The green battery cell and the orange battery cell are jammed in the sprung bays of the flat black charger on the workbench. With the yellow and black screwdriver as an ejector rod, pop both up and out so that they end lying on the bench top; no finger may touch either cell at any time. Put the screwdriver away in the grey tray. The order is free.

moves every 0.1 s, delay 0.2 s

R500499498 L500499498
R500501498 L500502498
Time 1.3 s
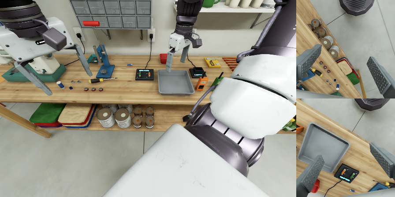C551 R535577362500600500428500431104e574487315 L444555308500600500428500431104e447474236

R500507498e498508502 L500507498e500509503
R500515498e498517502 L500515498e501518502
R500523498e499524502 L500523498e501525502
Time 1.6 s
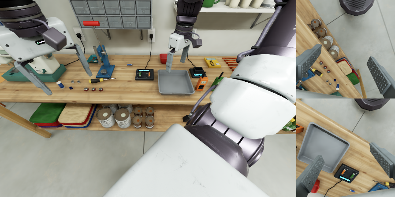C551 R535577362500600500428500431104e574487315 L444555308500600500428500431104e447474236

R500527499e500527504 L500528499e499526503
R500527499e500526504 L500528498e498525504
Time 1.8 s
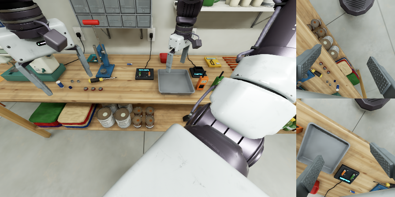C551 R535578362500600500428500431104e574487315 L444555308500600500428500431104e447474236

R500524498e499524503 L500524498e499524503
R500521498e498522501 L500521498e501523502
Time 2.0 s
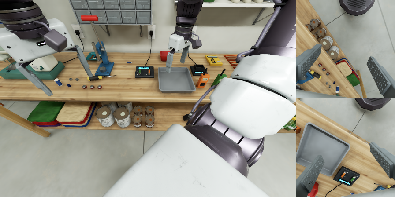C551 R536578362500600500428500431104e574488315 L444556308500600500428500431104e447474237

R500521498e499523501 L500521498e501524502
R500521498e499523501 L500521498e501524502
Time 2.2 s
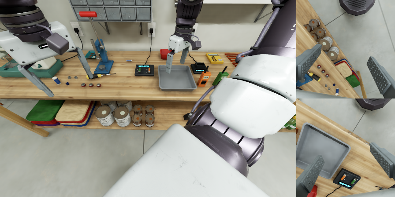C551 R535579362500600499428500431104e574488315 L444557308500600500428500431104e446474237

R500521499e499523502 L500521498e500524502
R500520499e498522501 L500521499e501524502
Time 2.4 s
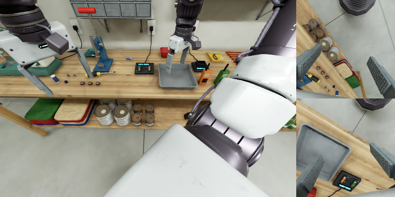C551 R536579362500600500428500431104e574488316 L444557308500600500428500431104e446474237

R500517498e498521500 L500518499e502524501
R500511498e497516499 L500511498e503518501
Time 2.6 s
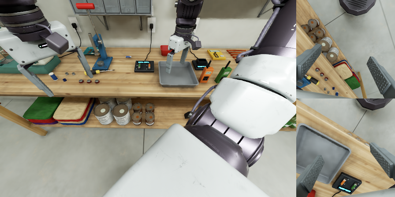C551 R536579362500600500428500431104e574488316 L444556308500600500428500431104e446474237

R500503498
hold
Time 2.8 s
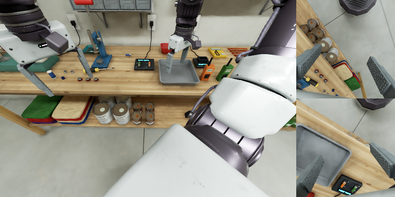C551 R536578362500600500428500431104e574488315 L444556308500600500428500431104e447474237

hold
hold
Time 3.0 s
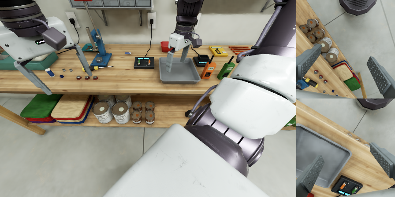C551 R536577362500600499428500431104e574487315 L444554308500600500428500431104e447474236

hold
R493501503503502507460
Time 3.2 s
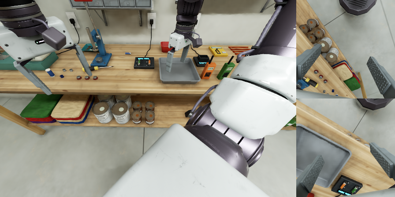C551 R536577362500600500428500431104e574487315 L444554308500600500428500431104e447474236

R487501507506505515460
R480502512509507524460
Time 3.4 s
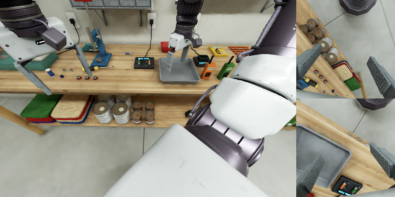C551 R536577362500600500428500431104e574487315 L444555308500600500428500431104e447474236

R476501516510508528500
R471501518509509532500
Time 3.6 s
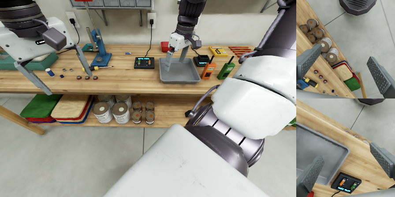C551 R533577364491600503426496433104e581491314 L444555308500600500428500431104e448474236

R468500519508509532500e545566502
R464499519507509533460e536564501 L499500499
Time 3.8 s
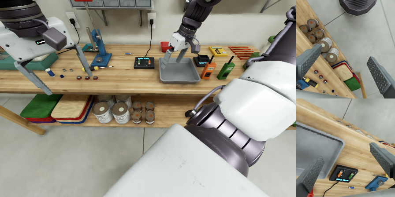C551 R529578367473596511424486437104e591500314 L444555308500600500428500431104e447474236

R463498520506508533460e527556499
R461497520504508534460e518548501
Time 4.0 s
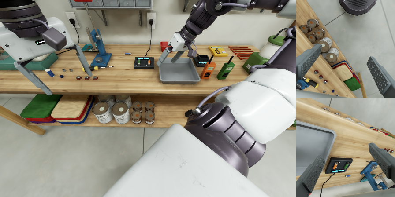C551 R524578370459590516424476440099e600513314 L444555308500600500428500431104e447474236

R460497521501507535462
R458498522499506534500
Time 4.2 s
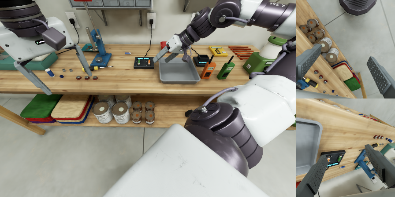C551 R515578375437574524429459443078e606524314 L444555308500600500428500431104e447474236

R454499524496505534500
R448501526491504532500
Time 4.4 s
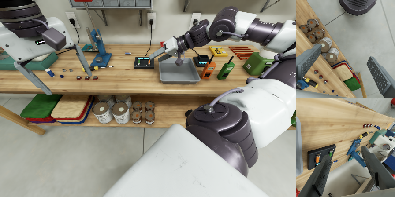C551 R507578380423557528438444446060e608532315 L444555308500600500428500431104e447474236

R443503527486503529500
R440506526481503523500
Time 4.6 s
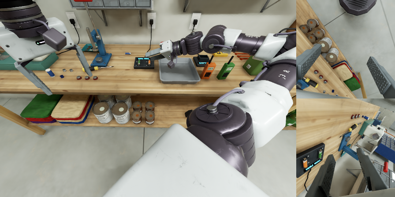C551 R498577384413540530450430449042e606539319 L444555308500600500428500431104e447474236

R439508525476503516500
R440510523472503509500
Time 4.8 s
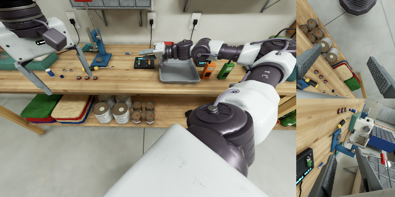C551 R487578390407524529465417457040e601547327 L444555308500600500428500431104e447474236

R442512521469504503500
R452513516471505498500
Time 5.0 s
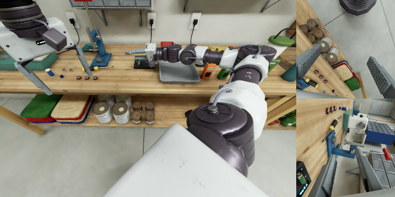C551 R475580395405517527475408471040e592555335 L444555308500600500428500431104e447474236

R462512512474506494500
R467511511476506493500e452517518
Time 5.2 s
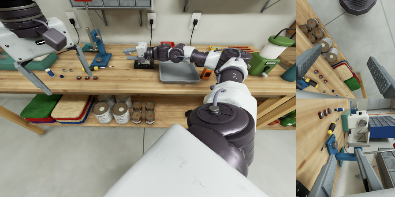C551 R463582399405519525478403491040e582562342 L444555308500600500428500431104e447474236

R467512511476508491500e440529516
R467515511474509490500e427532513
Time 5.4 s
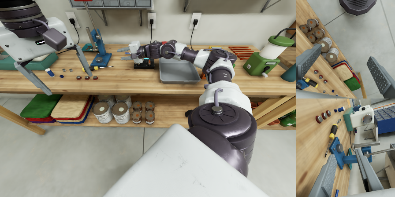C551 R455584402406526524475404510040e573564346 L444555308500600500428500431104e447474236

R467516510473511488500e414523510
R467517509472513487500e408505506
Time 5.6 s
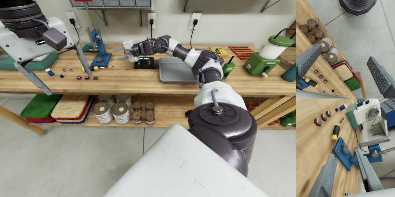C551 R448586405409535523472408526040e562569350 L444555308500600500428500431104e447474236

R467519507473516485500e408488502
R468519505474517484500e416468498
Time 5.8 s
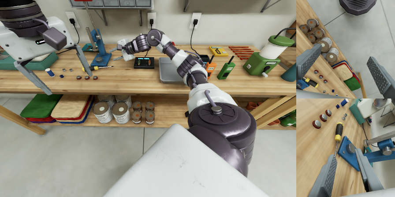C551 R443589407412542522469414540040e547574352 L444555308500600500428500431104e447474236

R472519504477518486500e430463494
R476517506481519488500e442459491
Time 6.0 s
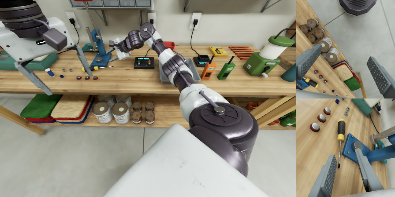C551 R435593410420556520466430563040e529573352 L445555308500600500428500431104e448474236

R479519507485518491500e452460489
R481519508491513494500e462465488
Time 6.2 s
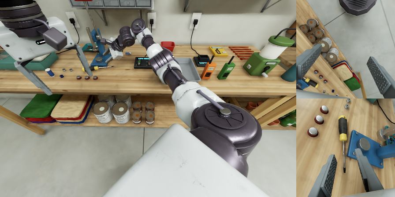C551 R429597411428567519468444577040e515566352 L445555308500600500428500431104e448474236

R484520507e473477491
R492515503
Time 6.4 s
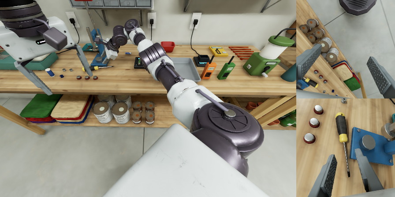C551 R425601412434573518474456586040e506558350 L445555308500600500428500431104e448474236

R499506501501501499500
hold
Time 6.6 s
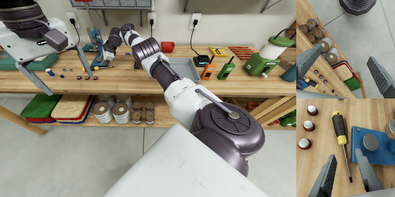C551 R421605414437575518478460589040e500553348 L445555308500600500428500431104e448474236

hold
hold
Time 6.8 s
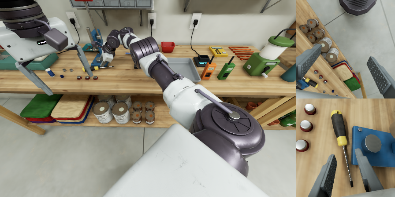C551 R420607414437576519478460589040e499552347 L445555308500600500428500431104e448474236

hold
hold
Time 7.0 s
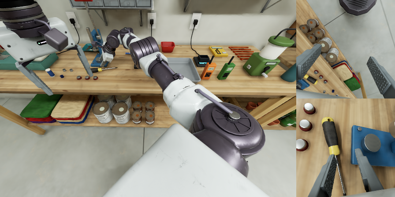C551 R420607414438576519478460589040e499552347 L445555308500600500428500431104e448474236

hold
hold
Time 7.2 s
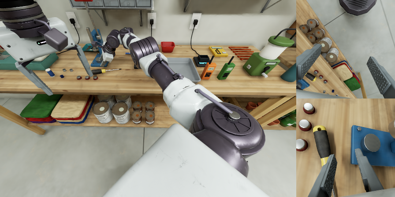C551 R420607415438576519478459589040e499552347 L445555308500600500428500431104e448474236

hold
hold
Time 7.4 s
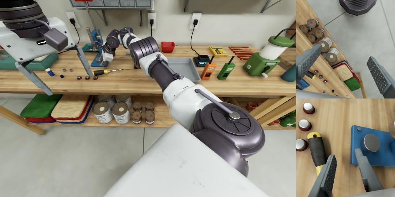C551 R420607415438576519478459589040e499552347 L445555308500600500428500431104e448474236

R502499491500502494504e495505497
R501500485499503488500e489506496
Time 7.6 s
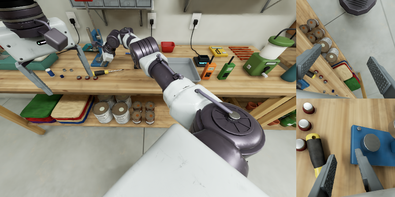C551 R420607415438576519478459589040e499552347 L445555308500600500428500431104e448474236

R500501477499504482500e481503492
R501502473499505479500e477498487
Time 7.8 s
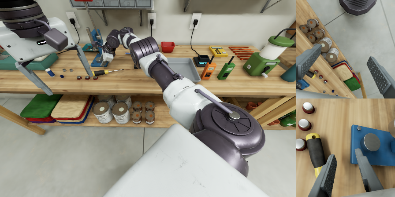C551 R420607414440577520478460589040e498553347 L445555308500600500428500431104e448474236

R501502471499505477500e472494485
R502500472498505477500e471494483
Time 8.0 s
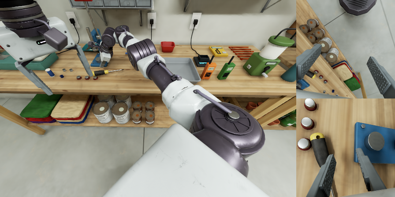C551 R420607411449584520476464590044e495554345 L445555308500600500428500431104e448474236

R503500475498504480500e474496484
R503500480499503485500e480498487
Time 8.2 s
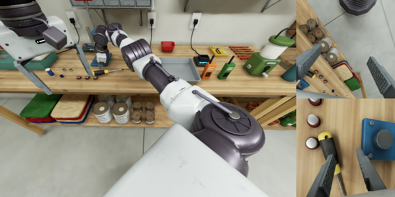C551 R420607406463590522474468591044e491553343 L445554308500600500428500431104e448474236

R503500488500502491500e487500492
Re494502496
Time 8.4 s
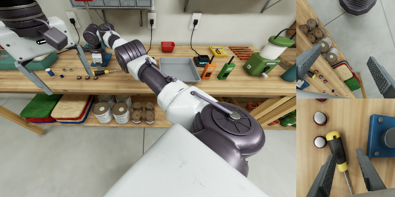C551 R420608402477595521473473592044e486552340 L445555308500600500428500431104e448474236

hold
hold
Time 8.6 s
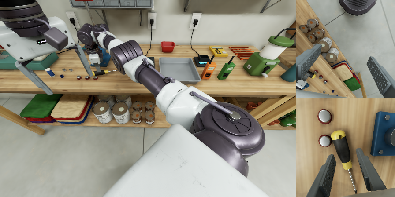C551 R420608400484596521472475593044e483552338 L445554308500600500428500431104e448474236

hold
hold
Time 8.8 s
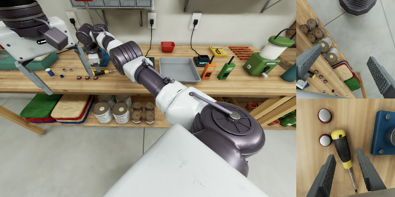C551 R421608400485597521472475593044e483553338 L445555308500600500428500431104e448474236

R500503493500499500500
R500508492499498500500e499511499
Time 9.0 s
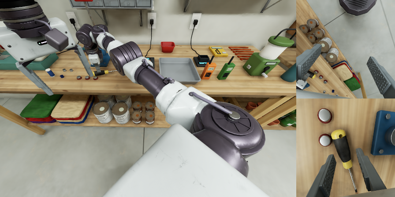C551 R420608399485597521472475593044e483553338 L445555308500600500428500431104e448474236

R499517494e499517498
R498520499e496515496
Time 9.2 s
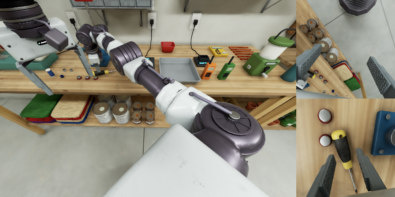C551 R420609399485597521472475593044e483553338 L445555308500600500428500431104e448474236

R498519501
R499513500
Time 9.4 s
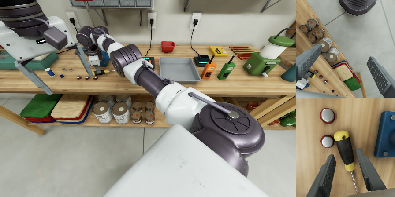C551 R420611398484597520470476593044e483556337 L445554308500600500428500431104e448474236

R500507499e498507497
R501502498 L500499498
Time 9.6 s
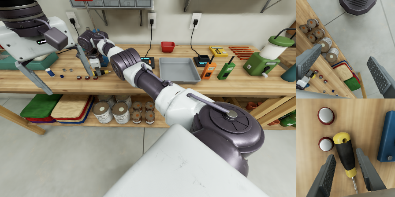C551 R419616399484597519470477593044e482558336 L445555308500600500428500431104e448474236

hold
hold
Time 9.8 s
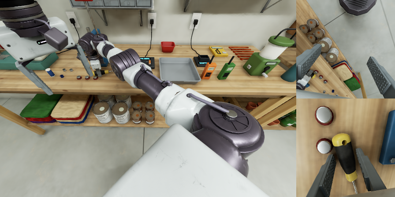C551 R419618399484597519470477593044e482559336 L445555308500600500428500431104e448474236

hold
hold
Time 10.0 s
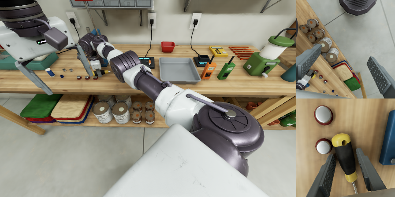C551 R419618400484597520470476593044e482560336 L445555308500600500428500431104e448474236

R502500497500500500460
R502500497500500500460
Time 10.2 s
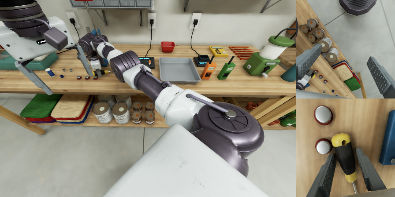C551 R419618400484597520470476593044e482560336 L445555308500600500428500431104e448474236

R502500496501500500460
R501499496501500500460
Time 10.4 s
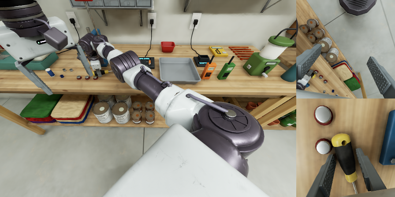C551 R419618400484597520470476593044e482560336 L445555308500600500428500431104e448474236

hold
R502497497
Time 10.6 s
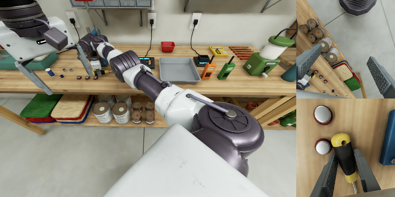C551 R419618400484597520470476592034e482561336 L445555308500600500428500431104e448474236

R502493497
R502486497
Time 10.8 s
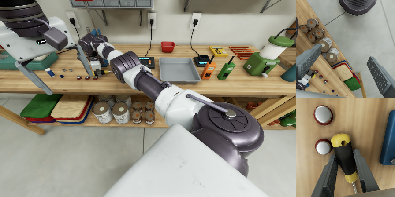C551 R419618400484597520471476592033e481561336 L445555308500600500428500431104e448474236

R506477498
R511470500500501501500
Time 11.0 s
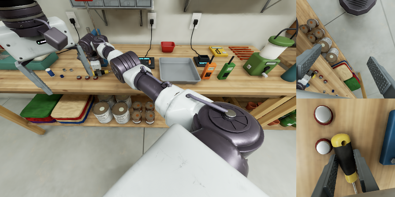C551 R419618400485597520471476593033e482561336 L445555308500600500428500431104e448474236

R515463504500503503500
R518457509499505506500
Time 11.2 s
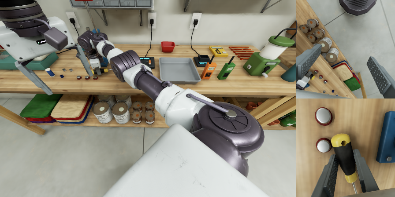C551 R419614400484597520471476592033e482559336 L445555308500600500428500431104e448474236

R523453514499509510500
R527450520499512513500
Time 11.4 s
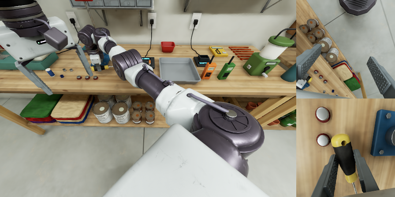C551 R422608401483596521473475593033e484559338 L445555308500600500428500431104e448474236

R531451524500515516500
R533452526500515517500e513504509
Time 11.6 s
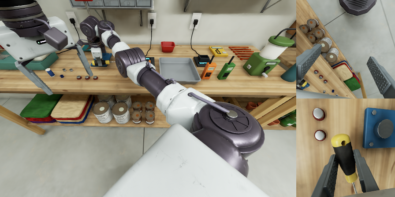C551 R425599404478595521479474594033e487558340 L445555308500600500428500431104e448474236

R537457527500516518500e512509507
R539461529499517518500e512509505
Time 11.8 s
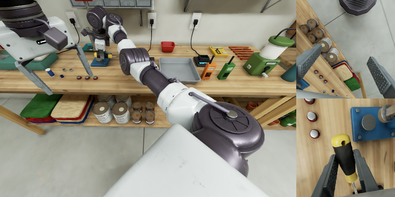C551 R431589409470593524491473596033e490558342 L445555308500600500428500431104e448474236

R542468532499519519500e516508507
R545474534500520520500e516512507
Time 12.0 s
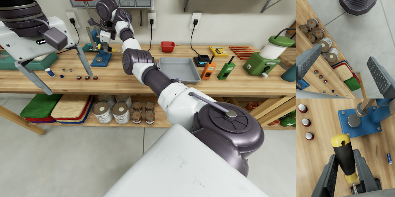C551 R438580415462588527505473596033e492560343 L445555308500600500428500431104e448474236

R549483536501520521500
R551492535500520522500
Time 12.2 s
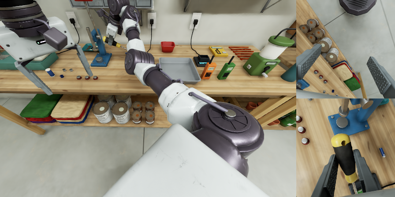C551 R446574421454583531520476595033e494562344 L445555308500600500428500431104e448474236

R550502534500520521500
R548509532500519520500
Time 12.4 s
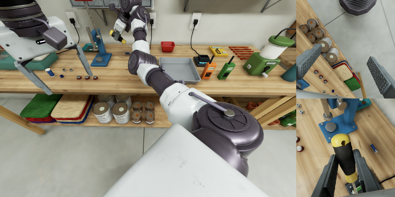C551 R456570429447576538536479591033e497564345 L445554308500600500428500431104e448474236

R540514525500516516500
R528514516500511511500
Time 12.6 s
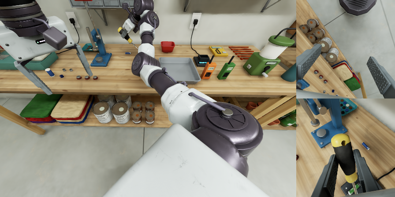C551 R465570436442568545550487585033e500568346 L445554308500600500428500431104e448474236

R514509507501506505500
hold
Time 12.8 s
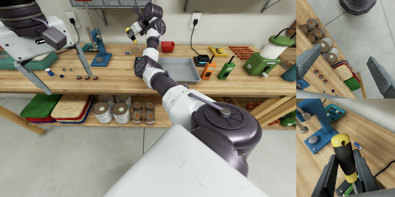C551 R474573442440561551561494579033e503572346 L445554308500600500428500431104e447474236

R500499498
hold
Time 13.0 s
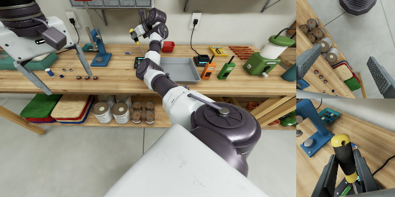C551 R478576444439558555565496576033e504575346 L445554308500600500428500431104e447474235

hold
hold
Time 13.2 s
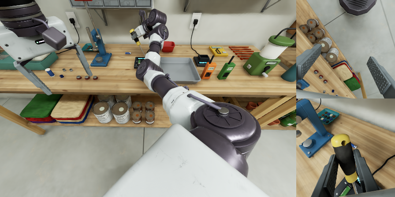C551 R478576444440558555565496576033e504575346 L445554308500600500428500431104e448474236

hold
R500497497
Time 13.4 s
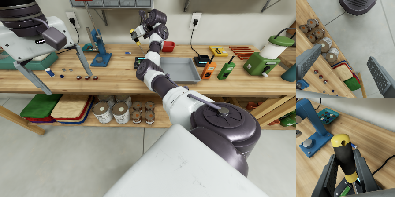C551 R478576444440558555565496576033e504575346 L445554308500600500428500431104e448474236

R500496496
hold
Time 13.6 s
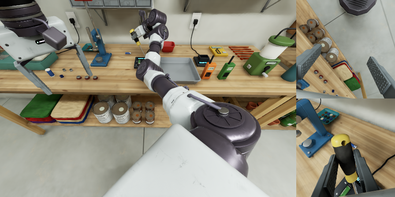C551 R478576444440558555565496576033e504575346 L445554308500600500428500431104e448474236

hold
hold
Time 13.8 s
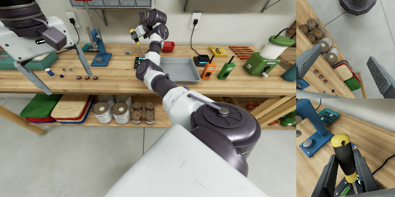C551 R478575444440558555565496576033e504575346 L445554308500600500428500431104e448474236

R500499498
R499501497
R498502496
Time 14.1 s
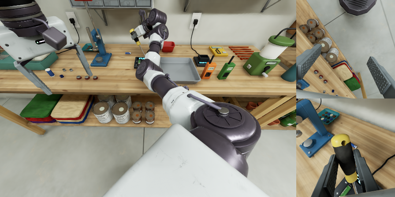C551 R478575444440558555565496576033e504575346 L445554308500600500428500431104e448474236

R498503495500500501500
R498502495
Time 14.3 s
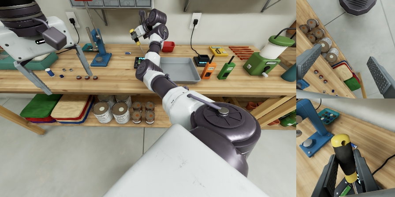C551 R478576443440558555565496576033e503575346 L445554308500600500428500431104e448474236

R498502496
R498502496
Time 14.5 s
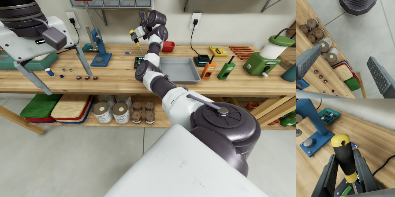C551 R477577443440558555565496576033e503576345 L445554308500600500428500431104e448474236

R498502496
R499503496
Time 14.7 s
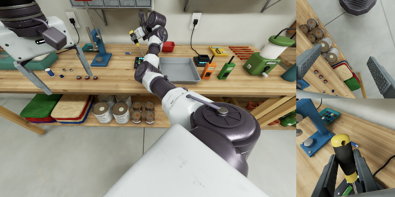C551 R477577442439557555565497576033e502577345 L445554308500600500428500431104e448474236

R499503497
R500502497
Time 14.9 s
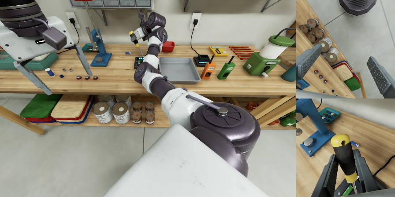C551 R476578442439557555565497576033e502578344 L445554308500600500428500431104e448474236

R500501498
R500501498
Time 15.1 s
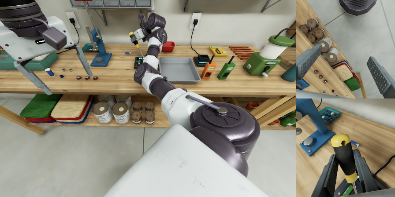C551 R476579442439557555565497576033e501578344 L445554308500600500428500431104e448474236

R500501498
R500501498
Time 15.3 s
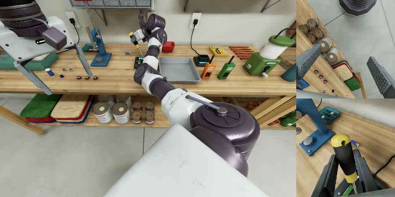C551 R476580442439557555565497576033e501579344 L445554308500600500428500431104e448474236

R500501498
R500501498
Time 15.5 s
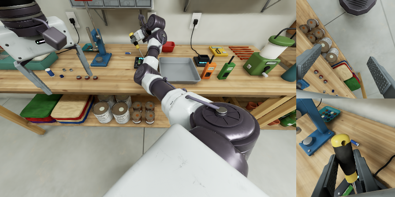C551 R476580442439557555565497576033e501579343 L445554308500600500428500431104e448474236

R500500498
R500501498
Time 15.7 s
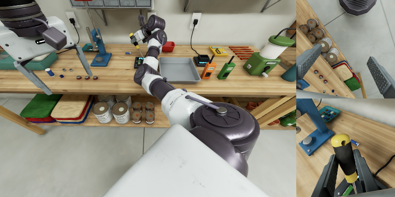C551 R476581442439557555565497576033e501579343 L445554308500600500428500431104e448474236

R500502498
R500499498
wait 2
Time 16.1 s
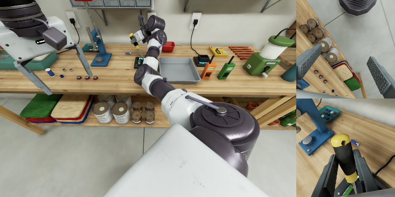C551 R476581442439557555565496576033e501580344 L445554308500600500428500431104e448474236

hold
hold
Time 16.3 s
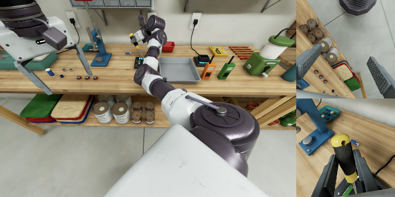C551 R476581442439558555565496576033e501579343 L445554308500600500428500431104e448474236

hold
R502495499
R504492499
R507492498
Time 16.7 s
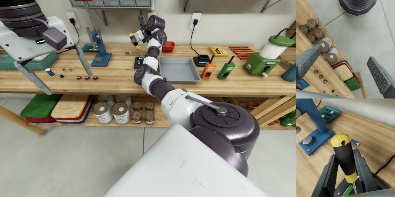C551 R476581442439557555565496576033e501579343 L445554308500600500428500431104e448474236

R508496497
R508498497500500500500
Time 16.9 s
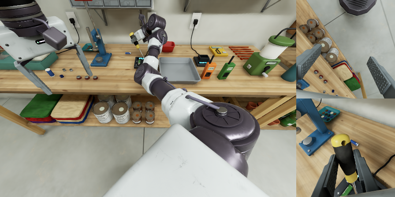C551 R477580442439557555565497576033e502579344 L445554308500600500428500431104e448474236

R508499498
R507499499
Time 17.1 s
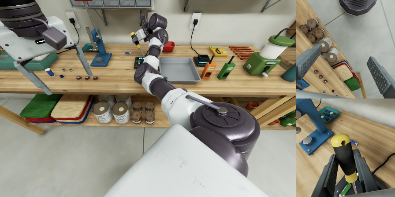C551 R479579442439557555565497576033e502578344 L445554308500600500428500431104e448474236

R506499499
R504499498
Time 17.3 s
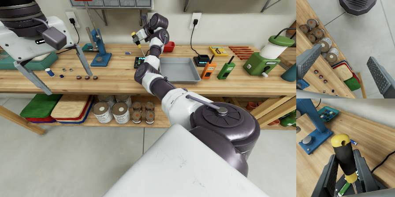C551 R480579442439557555565497576033e502578344 L445554308500600500428500431104e448474236

R503500497
R501502497
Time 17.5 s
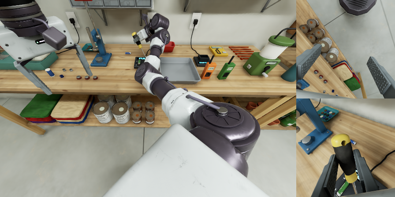C551 R481580442439557555565497576033e502578344 L445554308500600500428500431104e448474236

R501502498
hold
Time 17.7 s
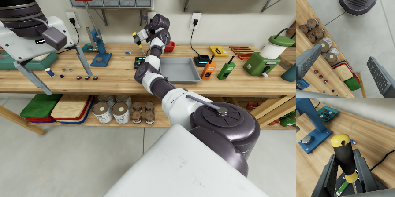C551 R482580442439557555565497576033e502578344 L445554308500600500428500431104e448474236

hold
hold
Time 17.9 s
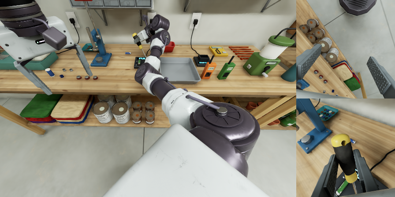C551 R482581442439557555565497576033e502579344 L445554308500600500428500431104e448474236

hold
hold
R501498498
R502498498
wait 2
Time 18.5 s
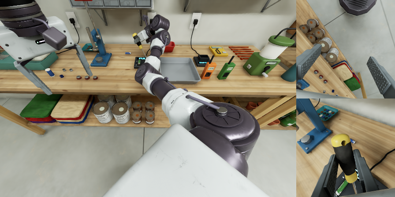C551 R482581442439557555565497576033e502579344 L445554308500600500428500431104e448474236

R501499498
hold
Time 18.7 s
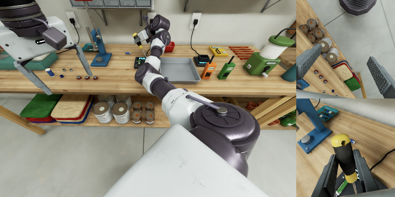C551 R482581442439557555565497576033e502579344 L445554308500600500428500431104e448474236

hold
R501497498
R501496498
R502494498
R502494497
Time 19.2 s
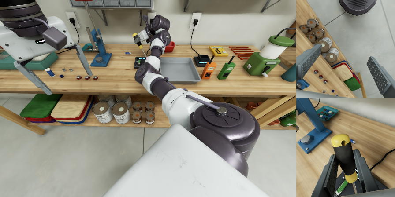C551 R482581442439557555565497576033e503579344 L445554308500600500428500431104e448474236

R502494497
R503495498
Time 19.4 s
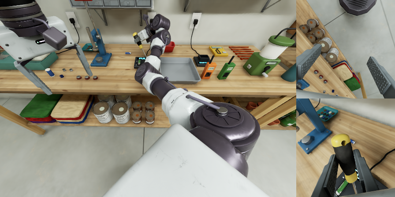C551 R482580442439557555566498575033e503578344 L445554308500600500428500431104e448474236

R505495498
R507496498
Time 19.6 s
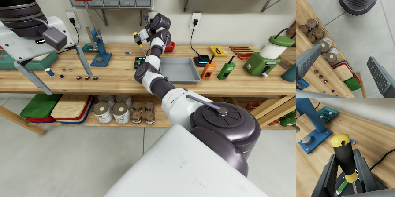C551 R483579442439557555565497576033e502578344 L445554308500600500428500431104e448474236

R508498498
R509500498
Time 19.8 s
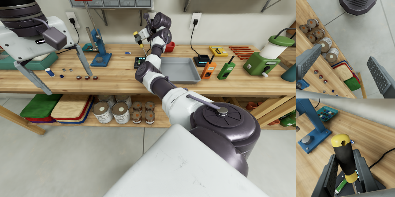C551 R484579442439557555565497576033e503577345 L445554308500600500428500431104e448474236

R511501497
R512501497
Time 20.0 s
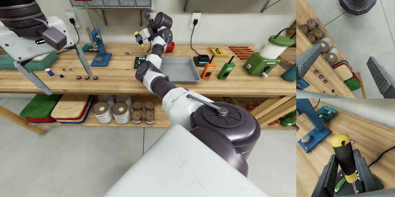C551 R485579442439557555565497576033e503577345 L445554308500600500428500431104e448474236

R513501498
R512500498
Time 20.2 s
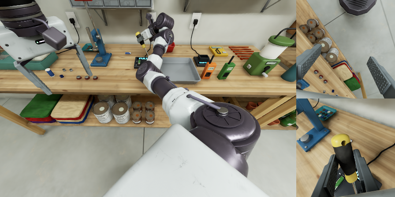C551 R488579441439557555565497576033e504577345 L445554308500600500428500431104e448474236

R510498498
R508497498
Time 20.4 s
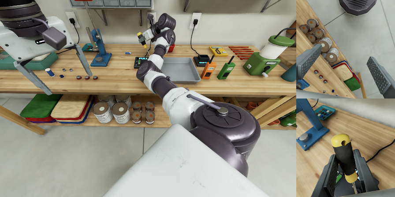C551 R490580441439557555565497576033e504577345 L445554308500600500428500431104e448474236

hold
hold
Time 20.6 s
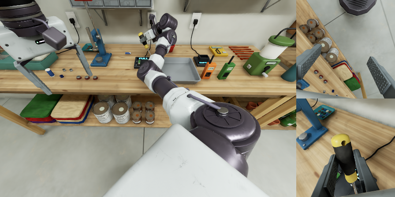C551 R492580441439557555565497576033e505577346 L445554308500600500428500431104e447474236

hold
R500493498
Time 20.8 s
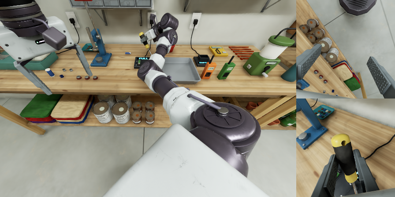C551 R493579441439557555565497576033e505577346 L445554308500600500428500431104e447474236

R500486496500500501500
R502471487501501503500
R503458476502502507500
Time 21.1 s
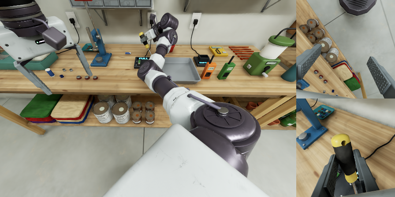C551 R493579441439557555565497576033e505576346 L445554308500600500428500431104e448474236

R505448464504504514500
R507446456505506520500e456468485
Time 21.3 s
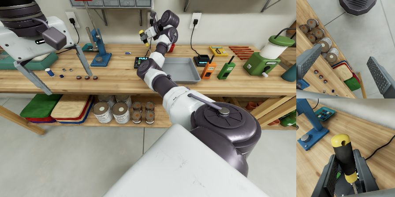C551 R493575440438556555566498575033e504574346 L445554308500600500428500431104e447474235

R512452455507507526500
R516462462508508530500
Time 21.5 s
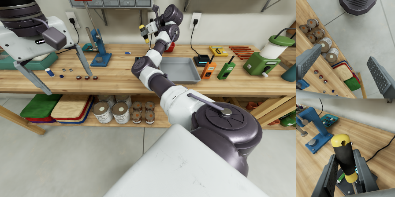C551 R494565434436550558568501574033e497570344 L445554307500600500428500431104e447474235

R520483478508509532500
R521505496508510532500
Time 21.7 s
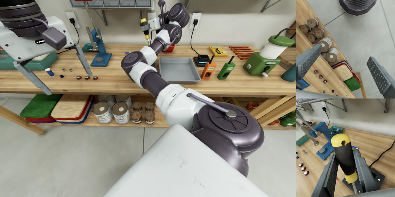C551 R496555425432536564571509570033e488562340 L445554308500600500428500431104e448474236

R520528515507509530500
R517540526506508527500
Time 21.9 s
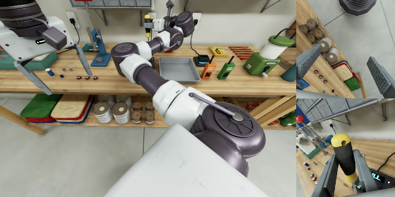C551 R500550420430516569571521567033e482552337 L445554308500600500428500431104e448474236

R512539527504506519500
R508530521503505512500
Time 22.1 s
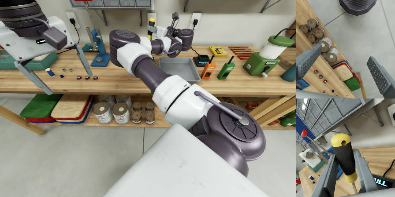C551 R504555423433497574570532564033e484541338 L445554308500600500428500431104e448474236

R503516510
R501504501500501501500
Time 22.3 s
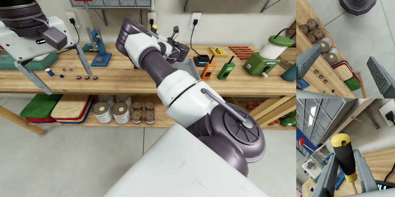C551 R506562427437486576567539563033e492538342 L445554308500600500428500431104e448474236

hold
hold
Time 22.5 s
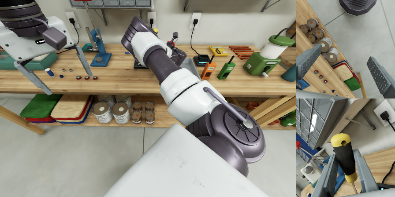C551 R507568431440480578566542562033e495538344 L444554308500600500428500431104e447474235

hold
R501499500500500501500
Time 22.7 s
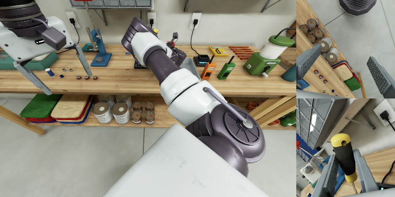C551 R507568431440481578566542562033e495538344 L444554308500600500428500431104e448474236

R500499499
R500500499
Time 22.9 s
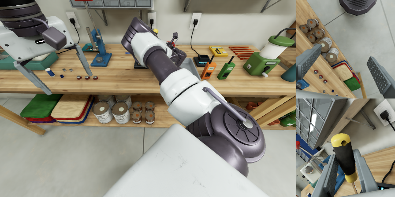C551 R508568431440481578566542561033e495539344 L445554308500600500428500431104e448474236

R500502500
R501504501
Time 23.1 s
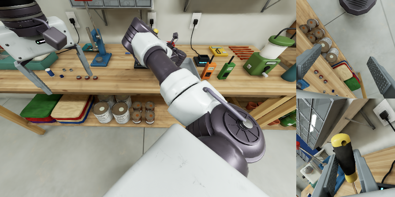C551 R508568432440480578566543561033e495539344 L445554308500600500428500431104e448474236

R501504502
R500504502
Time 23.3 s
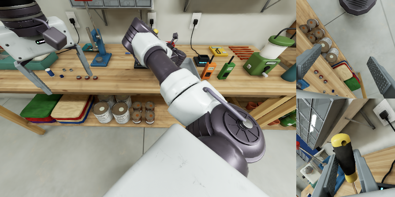C551 R508568432440480578566543561033e495539344 L445554308500600500428500431104e448474236

R500503502
R500503501
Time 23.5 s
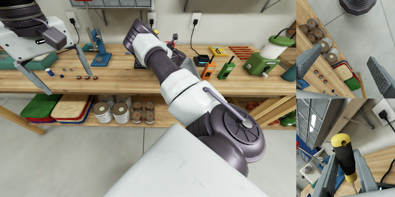C551 R508570433440480578566543561033e496540345 L445554308500600500428500431104e448474236

R501503501
R500503500
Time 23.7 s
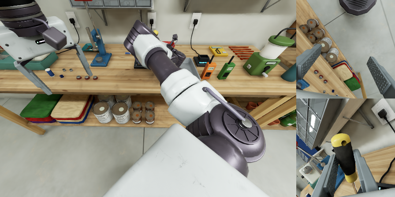C551 R508571433440480578566543561033e496541345 L445554308500600500428500431104e447474236

R501503499
R500502498
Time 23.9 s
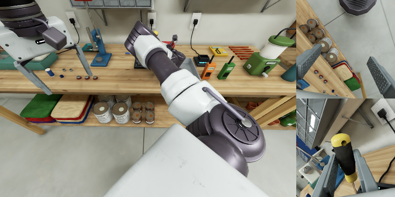C551 R508572434440480578566543562033e497542346 L445554308500600500428500431104e448474236

R500501498
R500501498
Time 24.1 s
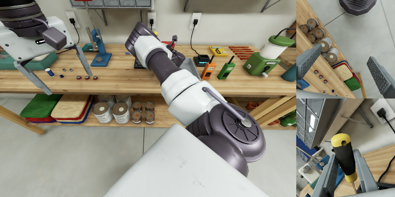C551 R508572434440480578566543562033e497542346 L445554308500600500428500431104e448474236

R500501498
R500501499
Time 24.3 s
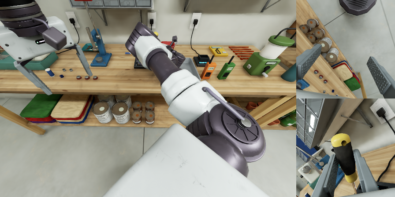C551 R508573434440480578566543561033e497542346 L445554308500600500428500431104e447474236

R500501499
R500501498
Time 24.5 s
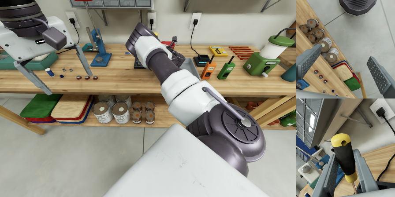C551 R508574434440480578566543561033e498543346 L445554308500600500428500431104e448474236

R500501498
R499498498
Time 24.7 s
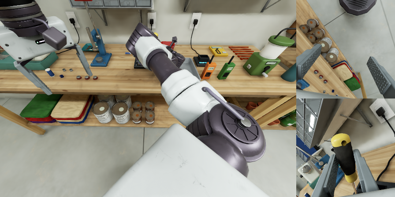C551 R508574434440480578566543561033e498543346 L445554308500600500428500431104e448474236

hold
hold
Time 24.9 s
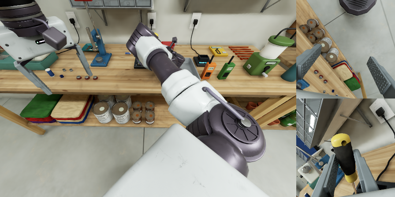C551 R508574434441480578566543561033e498543347 L445554308500600500428500431104e447474236

hold
hold
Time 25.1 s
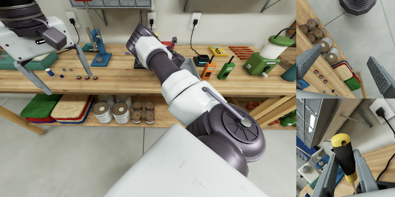C551 R508574434440480578566543561033e498543346 L444554308500600500428500431104e447474236

hold
R499495498
R497492498
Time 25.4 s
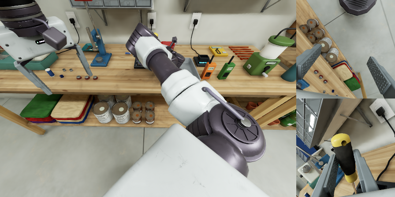C551 R508574434440480578566543561033e498543346 L445554308500600500428500431104e448474236

R494493498
R493496498
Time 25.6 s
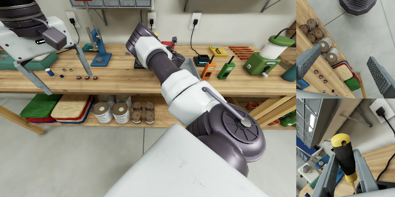C551 R508574434440480578566543561033e497543346 L445554308500600500428500431104e447474236

R492498499
R492499499
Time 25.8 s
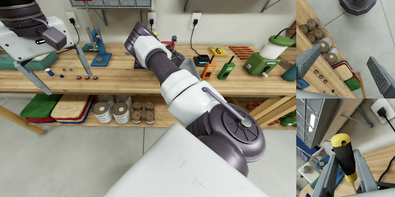C551 R507573434440480578566543561033e496542345 L445554308500600500428500431104e448474236

R492499499
R494499498
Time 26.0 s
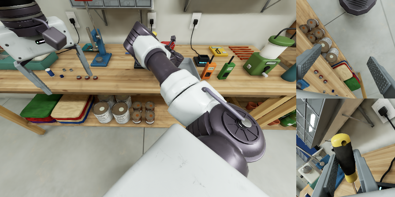C551 R505572434440480578566543561033e496542345 L445554308500600500428500431104e448474236

R496499498
R498501498
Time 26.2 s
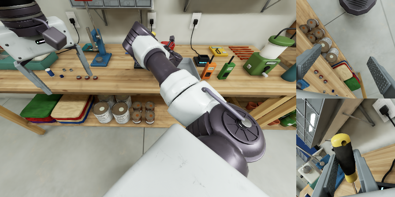C551 R504573434440480578566543561033e495541345 L445554308500600500428500431104e448474236

R498502498
R498503499
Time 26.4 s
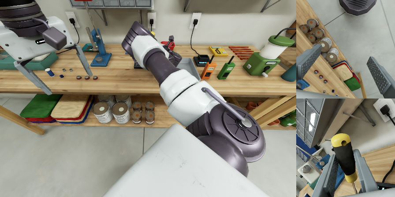C551 R503573434440480578566542561033e494541344 L445554308500600500428500431104e447474236

hold
hold
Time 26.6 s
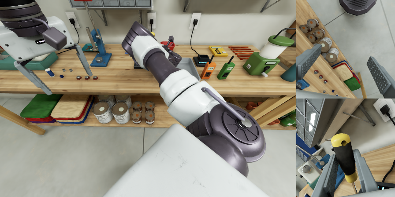C551 R503573434440481578566543561033e494542345 L444554308500600500428500431104e447474236

hold
hold
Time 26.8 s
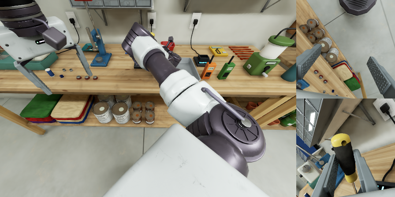C551 R503574434440481578566543561033e494542344 L444555308500600500428500431104e448474236

hold
R500497498
R500495498
R500494498
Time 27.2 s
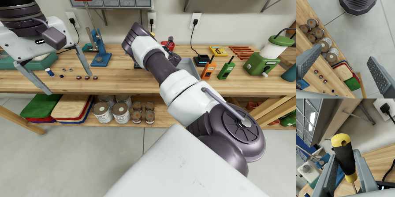C551 R503574434440481578566543561033e494542344 L444554308500600500428500431104e447474236

R499494498
R498494498
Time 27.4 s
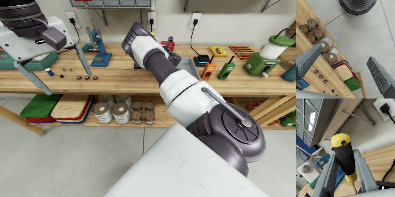C551 R503574434440481578566543561033e494542344 L445554308500600500428500431104e448474236

R497494498
R495495499
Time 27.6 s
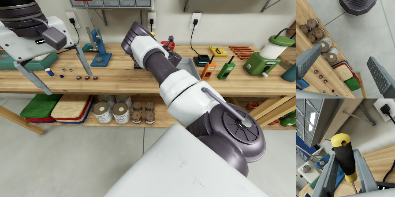C551 R503573434440481578566543561033e494541344 L445554308500600500428500431104e447474236

R493496499
R490499499
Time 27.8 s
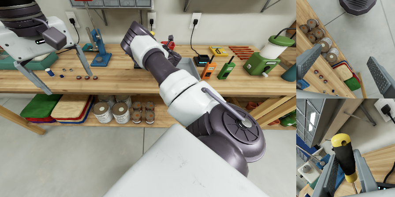C551 R502572434440481578566543561033e494541344 L445554308500600500428500431104e447474236

R488501498
R488502498
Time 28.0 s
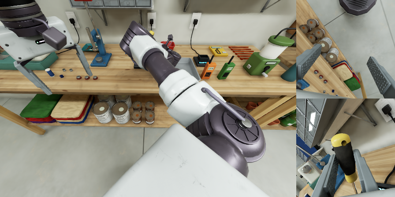C551 R501571434440481578567542561033e493541344 L444554308500600500428500431104e447474236

R489501498
R488500499
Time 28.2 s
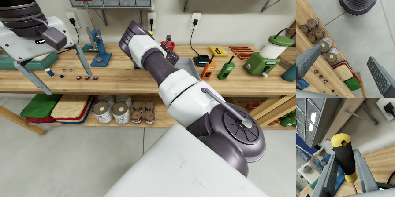C551 R499572434440480578566543562033e492540343 L444554308500600500428500431104e447474236

R488499499
R489498498
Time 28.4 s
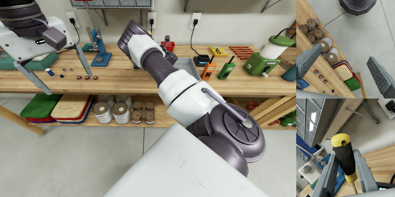C551 R497572434440480578566543561033e492540342 L445555308500600500428500431104e448474236

R492498498
hold
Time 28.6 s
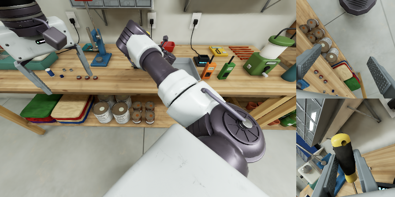C551 R494573434440480578566543561033e490540342 L445554308500600500428500431104e448474236

hold
hold
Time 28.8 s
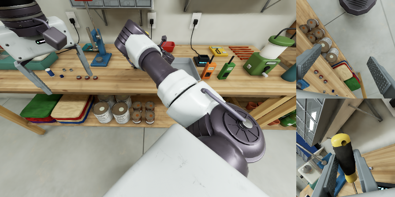C551 R492573434440480578566543561033e490539341 L445554308500600500428500431104e448474236

R500492498
R502486498500501501500
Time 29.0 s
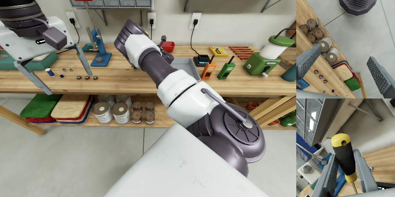C551 R492572434440480578566543561033e489539341 L445554308500600500428500431104e448474236

R510478497496505504500
R520475496491511508500
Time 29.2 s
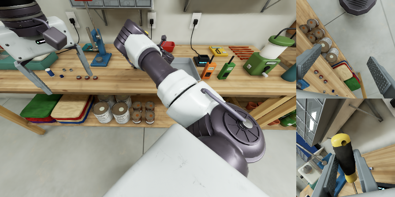C551 R492571434440480578566543561033e489539341 L445554308500600500428500431104e448474236

R532477494486517512500
R541484492483522516500
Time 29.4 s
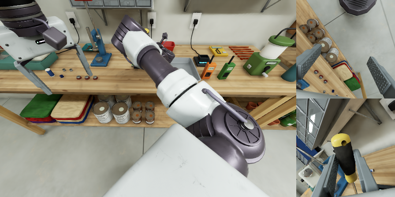C551 R495567434444481581567547557033e488536340 L445554308500600500428500431104e448474236

R546492490481524517500e492464480
R547496488480524518500e489470478
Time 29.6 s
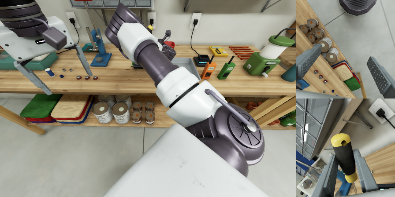C551 R501563433456486589569558543033e486529336 L445554308500600500428500431104e448474236

R547500486480524517500
R547503484480525517500
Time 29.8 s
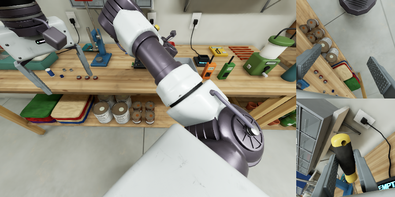C551 R510562432473493596566571524033e485521333 L445554308500600500428500431104e448474236

R546507481480525517500
R545509479480525518500
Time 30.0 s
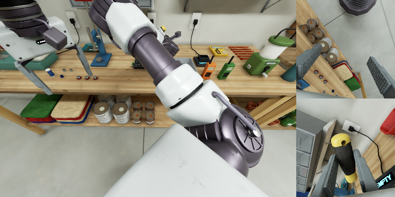C551 R520563429489504599560580503033e483516328 L445555308500600500428500431104e448474236

R544512478479525518500
R541514477479524518500e520469490
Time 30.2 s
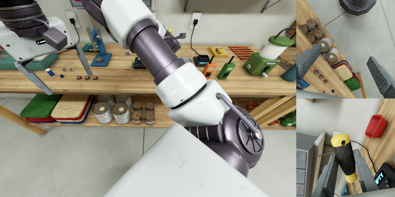C551 R529564425504517599549586483033e483510325 L445555308500600500428500431104e448474236

R539517476480524517500e522473493
R537519474480524517500
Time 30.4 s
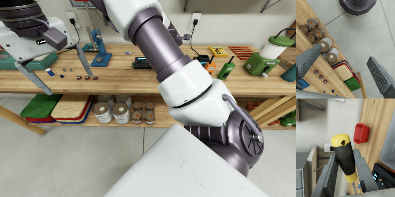C551 R537567421517531593533587464033e485503322 L445555308500600500428500431104e448474236

R534521474480524517500
R531522473480524517500
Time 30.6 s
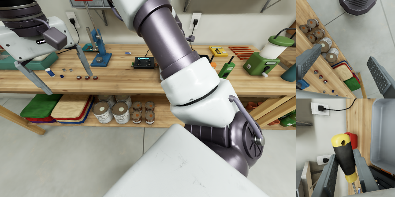C551 R545570417527546584516584449033e490497320 L445554308500600500428500431104e448474236

R528524473480524517500
R525526473480525518500
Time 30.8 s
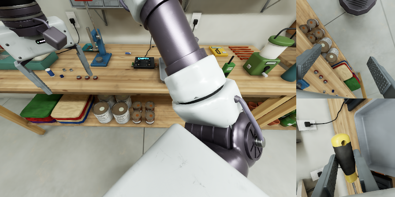C551 R551575412534560572497577437033e495493320 L445554308500600500428500431104e448474236

R522527474480525518500
R518528474480524518500
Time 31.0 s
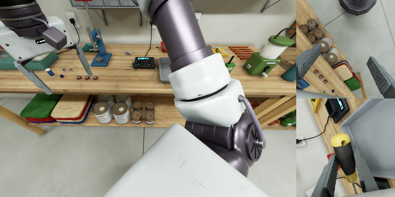C551 R556580407537573557478567429033e500491321 L445554308500600500428500431104e448474236

R514530475480524517500
R511531476482522516500
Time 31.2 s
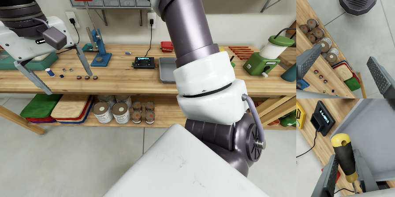C551 R561585402535584541458553427033e506491324 L445554308500600500428500431104e448474236

R510531483488515511500
R510529490e522514517
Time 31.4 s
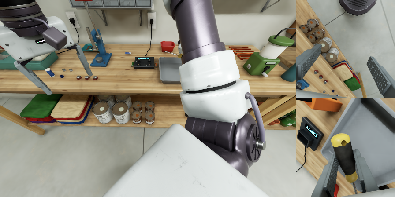C551 R563592398530592523441537429033e514491328 L444554308500600500428500431104e447474236

R506519495
hold
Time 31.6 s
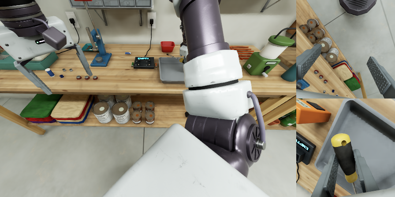C551 R564596395526595515433529432033e521494332 L444554308500600500428500431104e447474236

hold
hold
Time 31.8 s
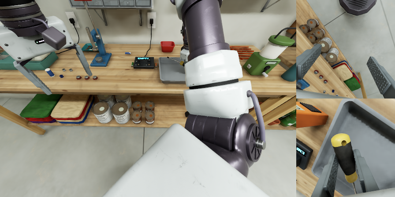C551 R566602394525596514432528432033e523496334 L444554308500600500428500431104e447474236

hold
hold
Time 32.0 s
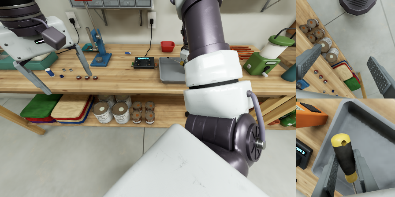C551 R566601394525596514432528432033e524496335 L444554308500600500428500431104e447474236

hold
R500499499
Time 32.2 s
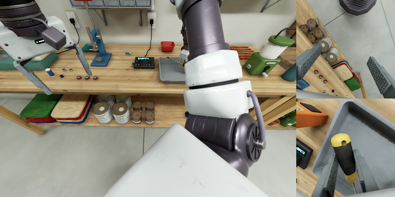C551 R566601394525596514432528432033e524496335 L444554308500600500428500431104e447474236

R500499499
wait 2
R500505498500501500500
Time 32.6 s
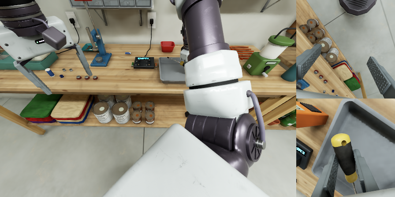C551 R566602394526596514432528432033e524496335 L444554308500600500428500431104e447474236

R499512497
R499520497
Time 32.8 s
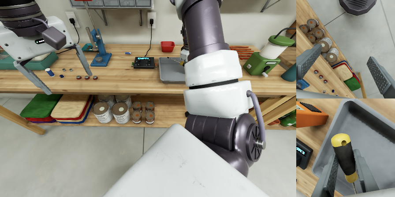C551 R566602394525596514432528432033e524496335 L444554308500600500428500431104e447474236

R499523497
R500522497
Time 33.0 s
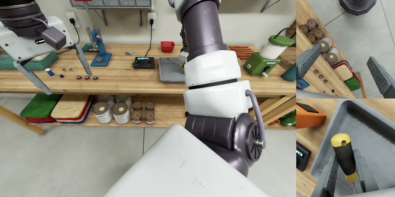C551 R566605394526596513432528433033e523497336 L444554308500600500428500431104e447474236

R500516498
R499513498
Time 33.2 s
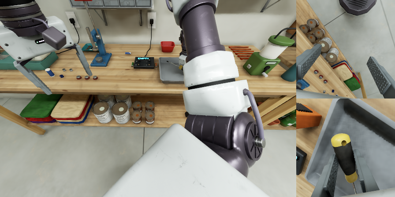C551 R566610394526596513432528433033e523500338 L444554308500600500428500431104e447474236

R500511498
R500508498
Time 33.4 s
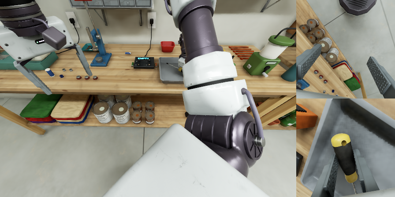C551 R566613394526596513432528432033e523502339 L444554308500600500428500431104e447474236

R500505499
hold
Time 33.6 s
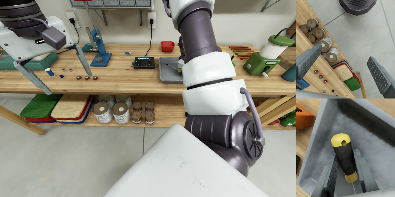C551 R566616393526596513432528433033e523504340 L444554308500600500428500431104e447474236

hold
hold
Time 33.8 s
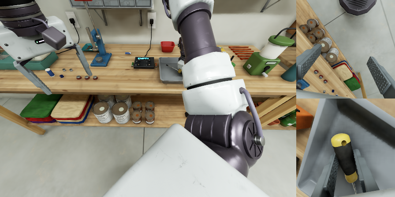C551 R566616394526596513432528433033e523504341 L444554308500600500428500431104e447474236

R500499499
hold
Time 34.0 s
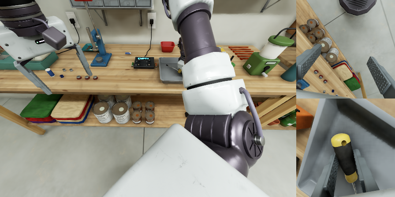C551 R566616394526596514432528433033e523505341 L444554308500600500428500431104e447474236

hold
hold
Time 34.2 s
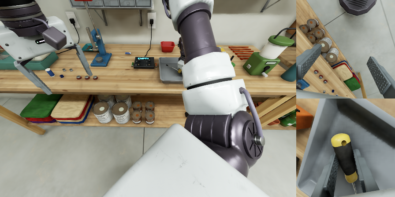C551 R566616394526596513432528433033e523505341 L444554308500600500428500431104e447474236

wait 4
R500498498500500500519
R500499499
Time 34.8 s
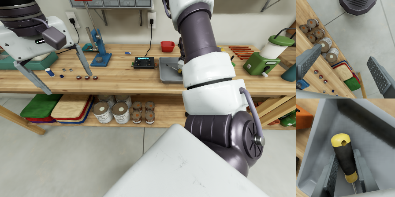C551 R566616394526596513432528433033e523504341 L444554308500600500428500431104e447474236

R500500499
hold
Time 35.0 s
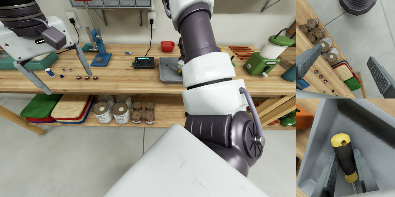C551 R566616393526596513432528432034e523504341 L444554308500600500428500431104e447474236

hold
hold
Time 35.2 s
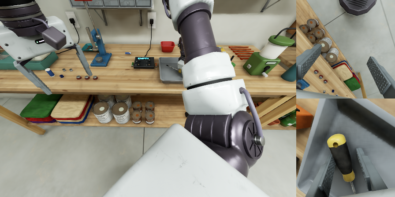C551 R566617394526596513432528432045e523505341 L444554308500600500428500431104e447474236

hold
hold
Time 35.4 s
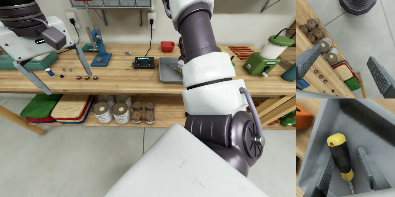C551 R566616394526596513432528433051e523504341 L444554308500600500428500431104e447474236

R500499498
R500496498
R500490498
R500478498
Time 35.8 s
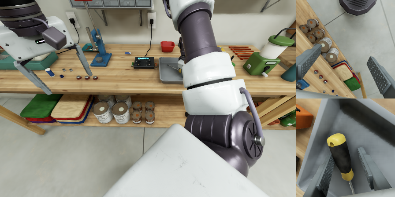C551 R566616394525596513432528432052e523504341 L444554308500600500428500431104e447474236

R499464496
R498454491
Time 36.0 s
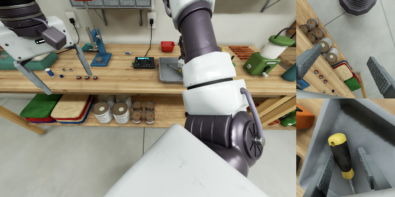C551 R566614393526596513432528432052e523503340 L444554308500600500428500431104e447474236

R496450485
R494455479
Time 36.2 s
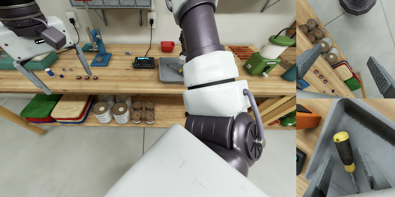C551 R566607393526596514432528432052e523500337 L444554308500600500428500431104e447474236

R493464476
R494477480499501500500
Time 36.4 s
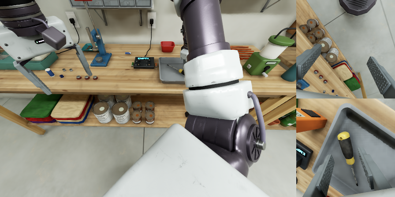C551 R565599391526596514432528432052e521493332 L444554308500600500428500431104e447474236

hold
hold
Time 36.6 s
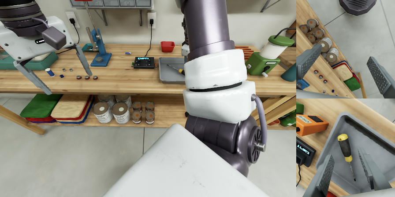C551 R563591386526596514432528433052e520488327 L444554308500600500428500431104e447474236

R501500499
hold
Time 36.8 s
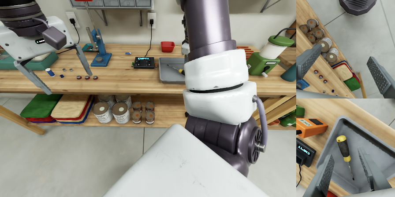C551 R563589384526596513431528433052e519486324 L444554308500600500428500431104e448474237

hold
hold
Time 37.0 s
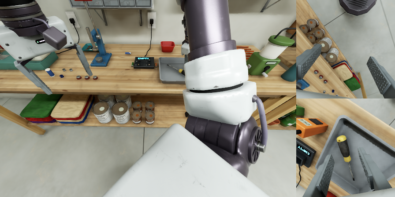C551 R563590384526596513431527433052e519486324 L444554308500600500428500431104e447474236

hold
hold
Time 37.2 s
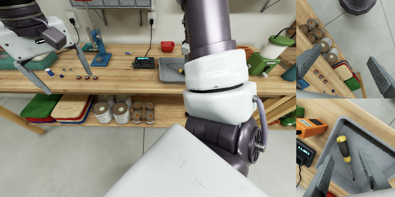C551 R563589384526596513431527433052e519486324 L444554308500600500428500431104e447474236

hold
R500499499
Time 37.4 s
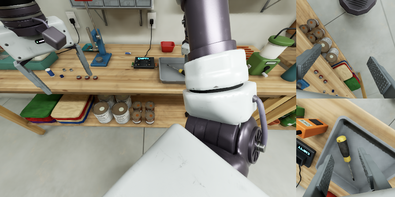C551 R563589384526596513431527433052e519486324 L444554308500600500428500431104e447474236

hold
hold
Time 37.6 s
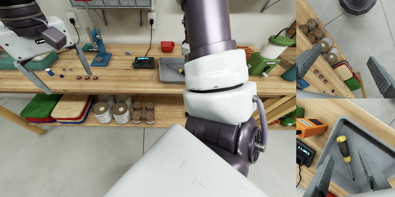C551 R563589384526596513431527433052e519486324 L444554308500600500428500431104e447474236

hold
hold
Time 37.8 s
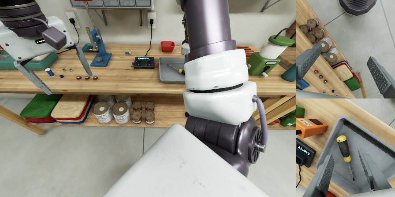C551 R563589384526596513431527433052e519486324 L444554308500600500428500431104e447474236

hold
hold
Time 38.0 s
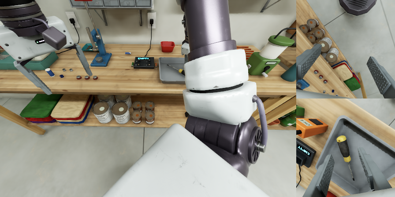C551 R563589384526596513431527433052e519486324 L444554308500600500428500431104e447474236

hold
hold
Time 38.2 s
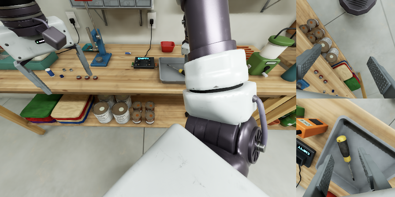C551 R563589384526596513431527433052e519486324 L444554308500600500428500431104e447474236

done
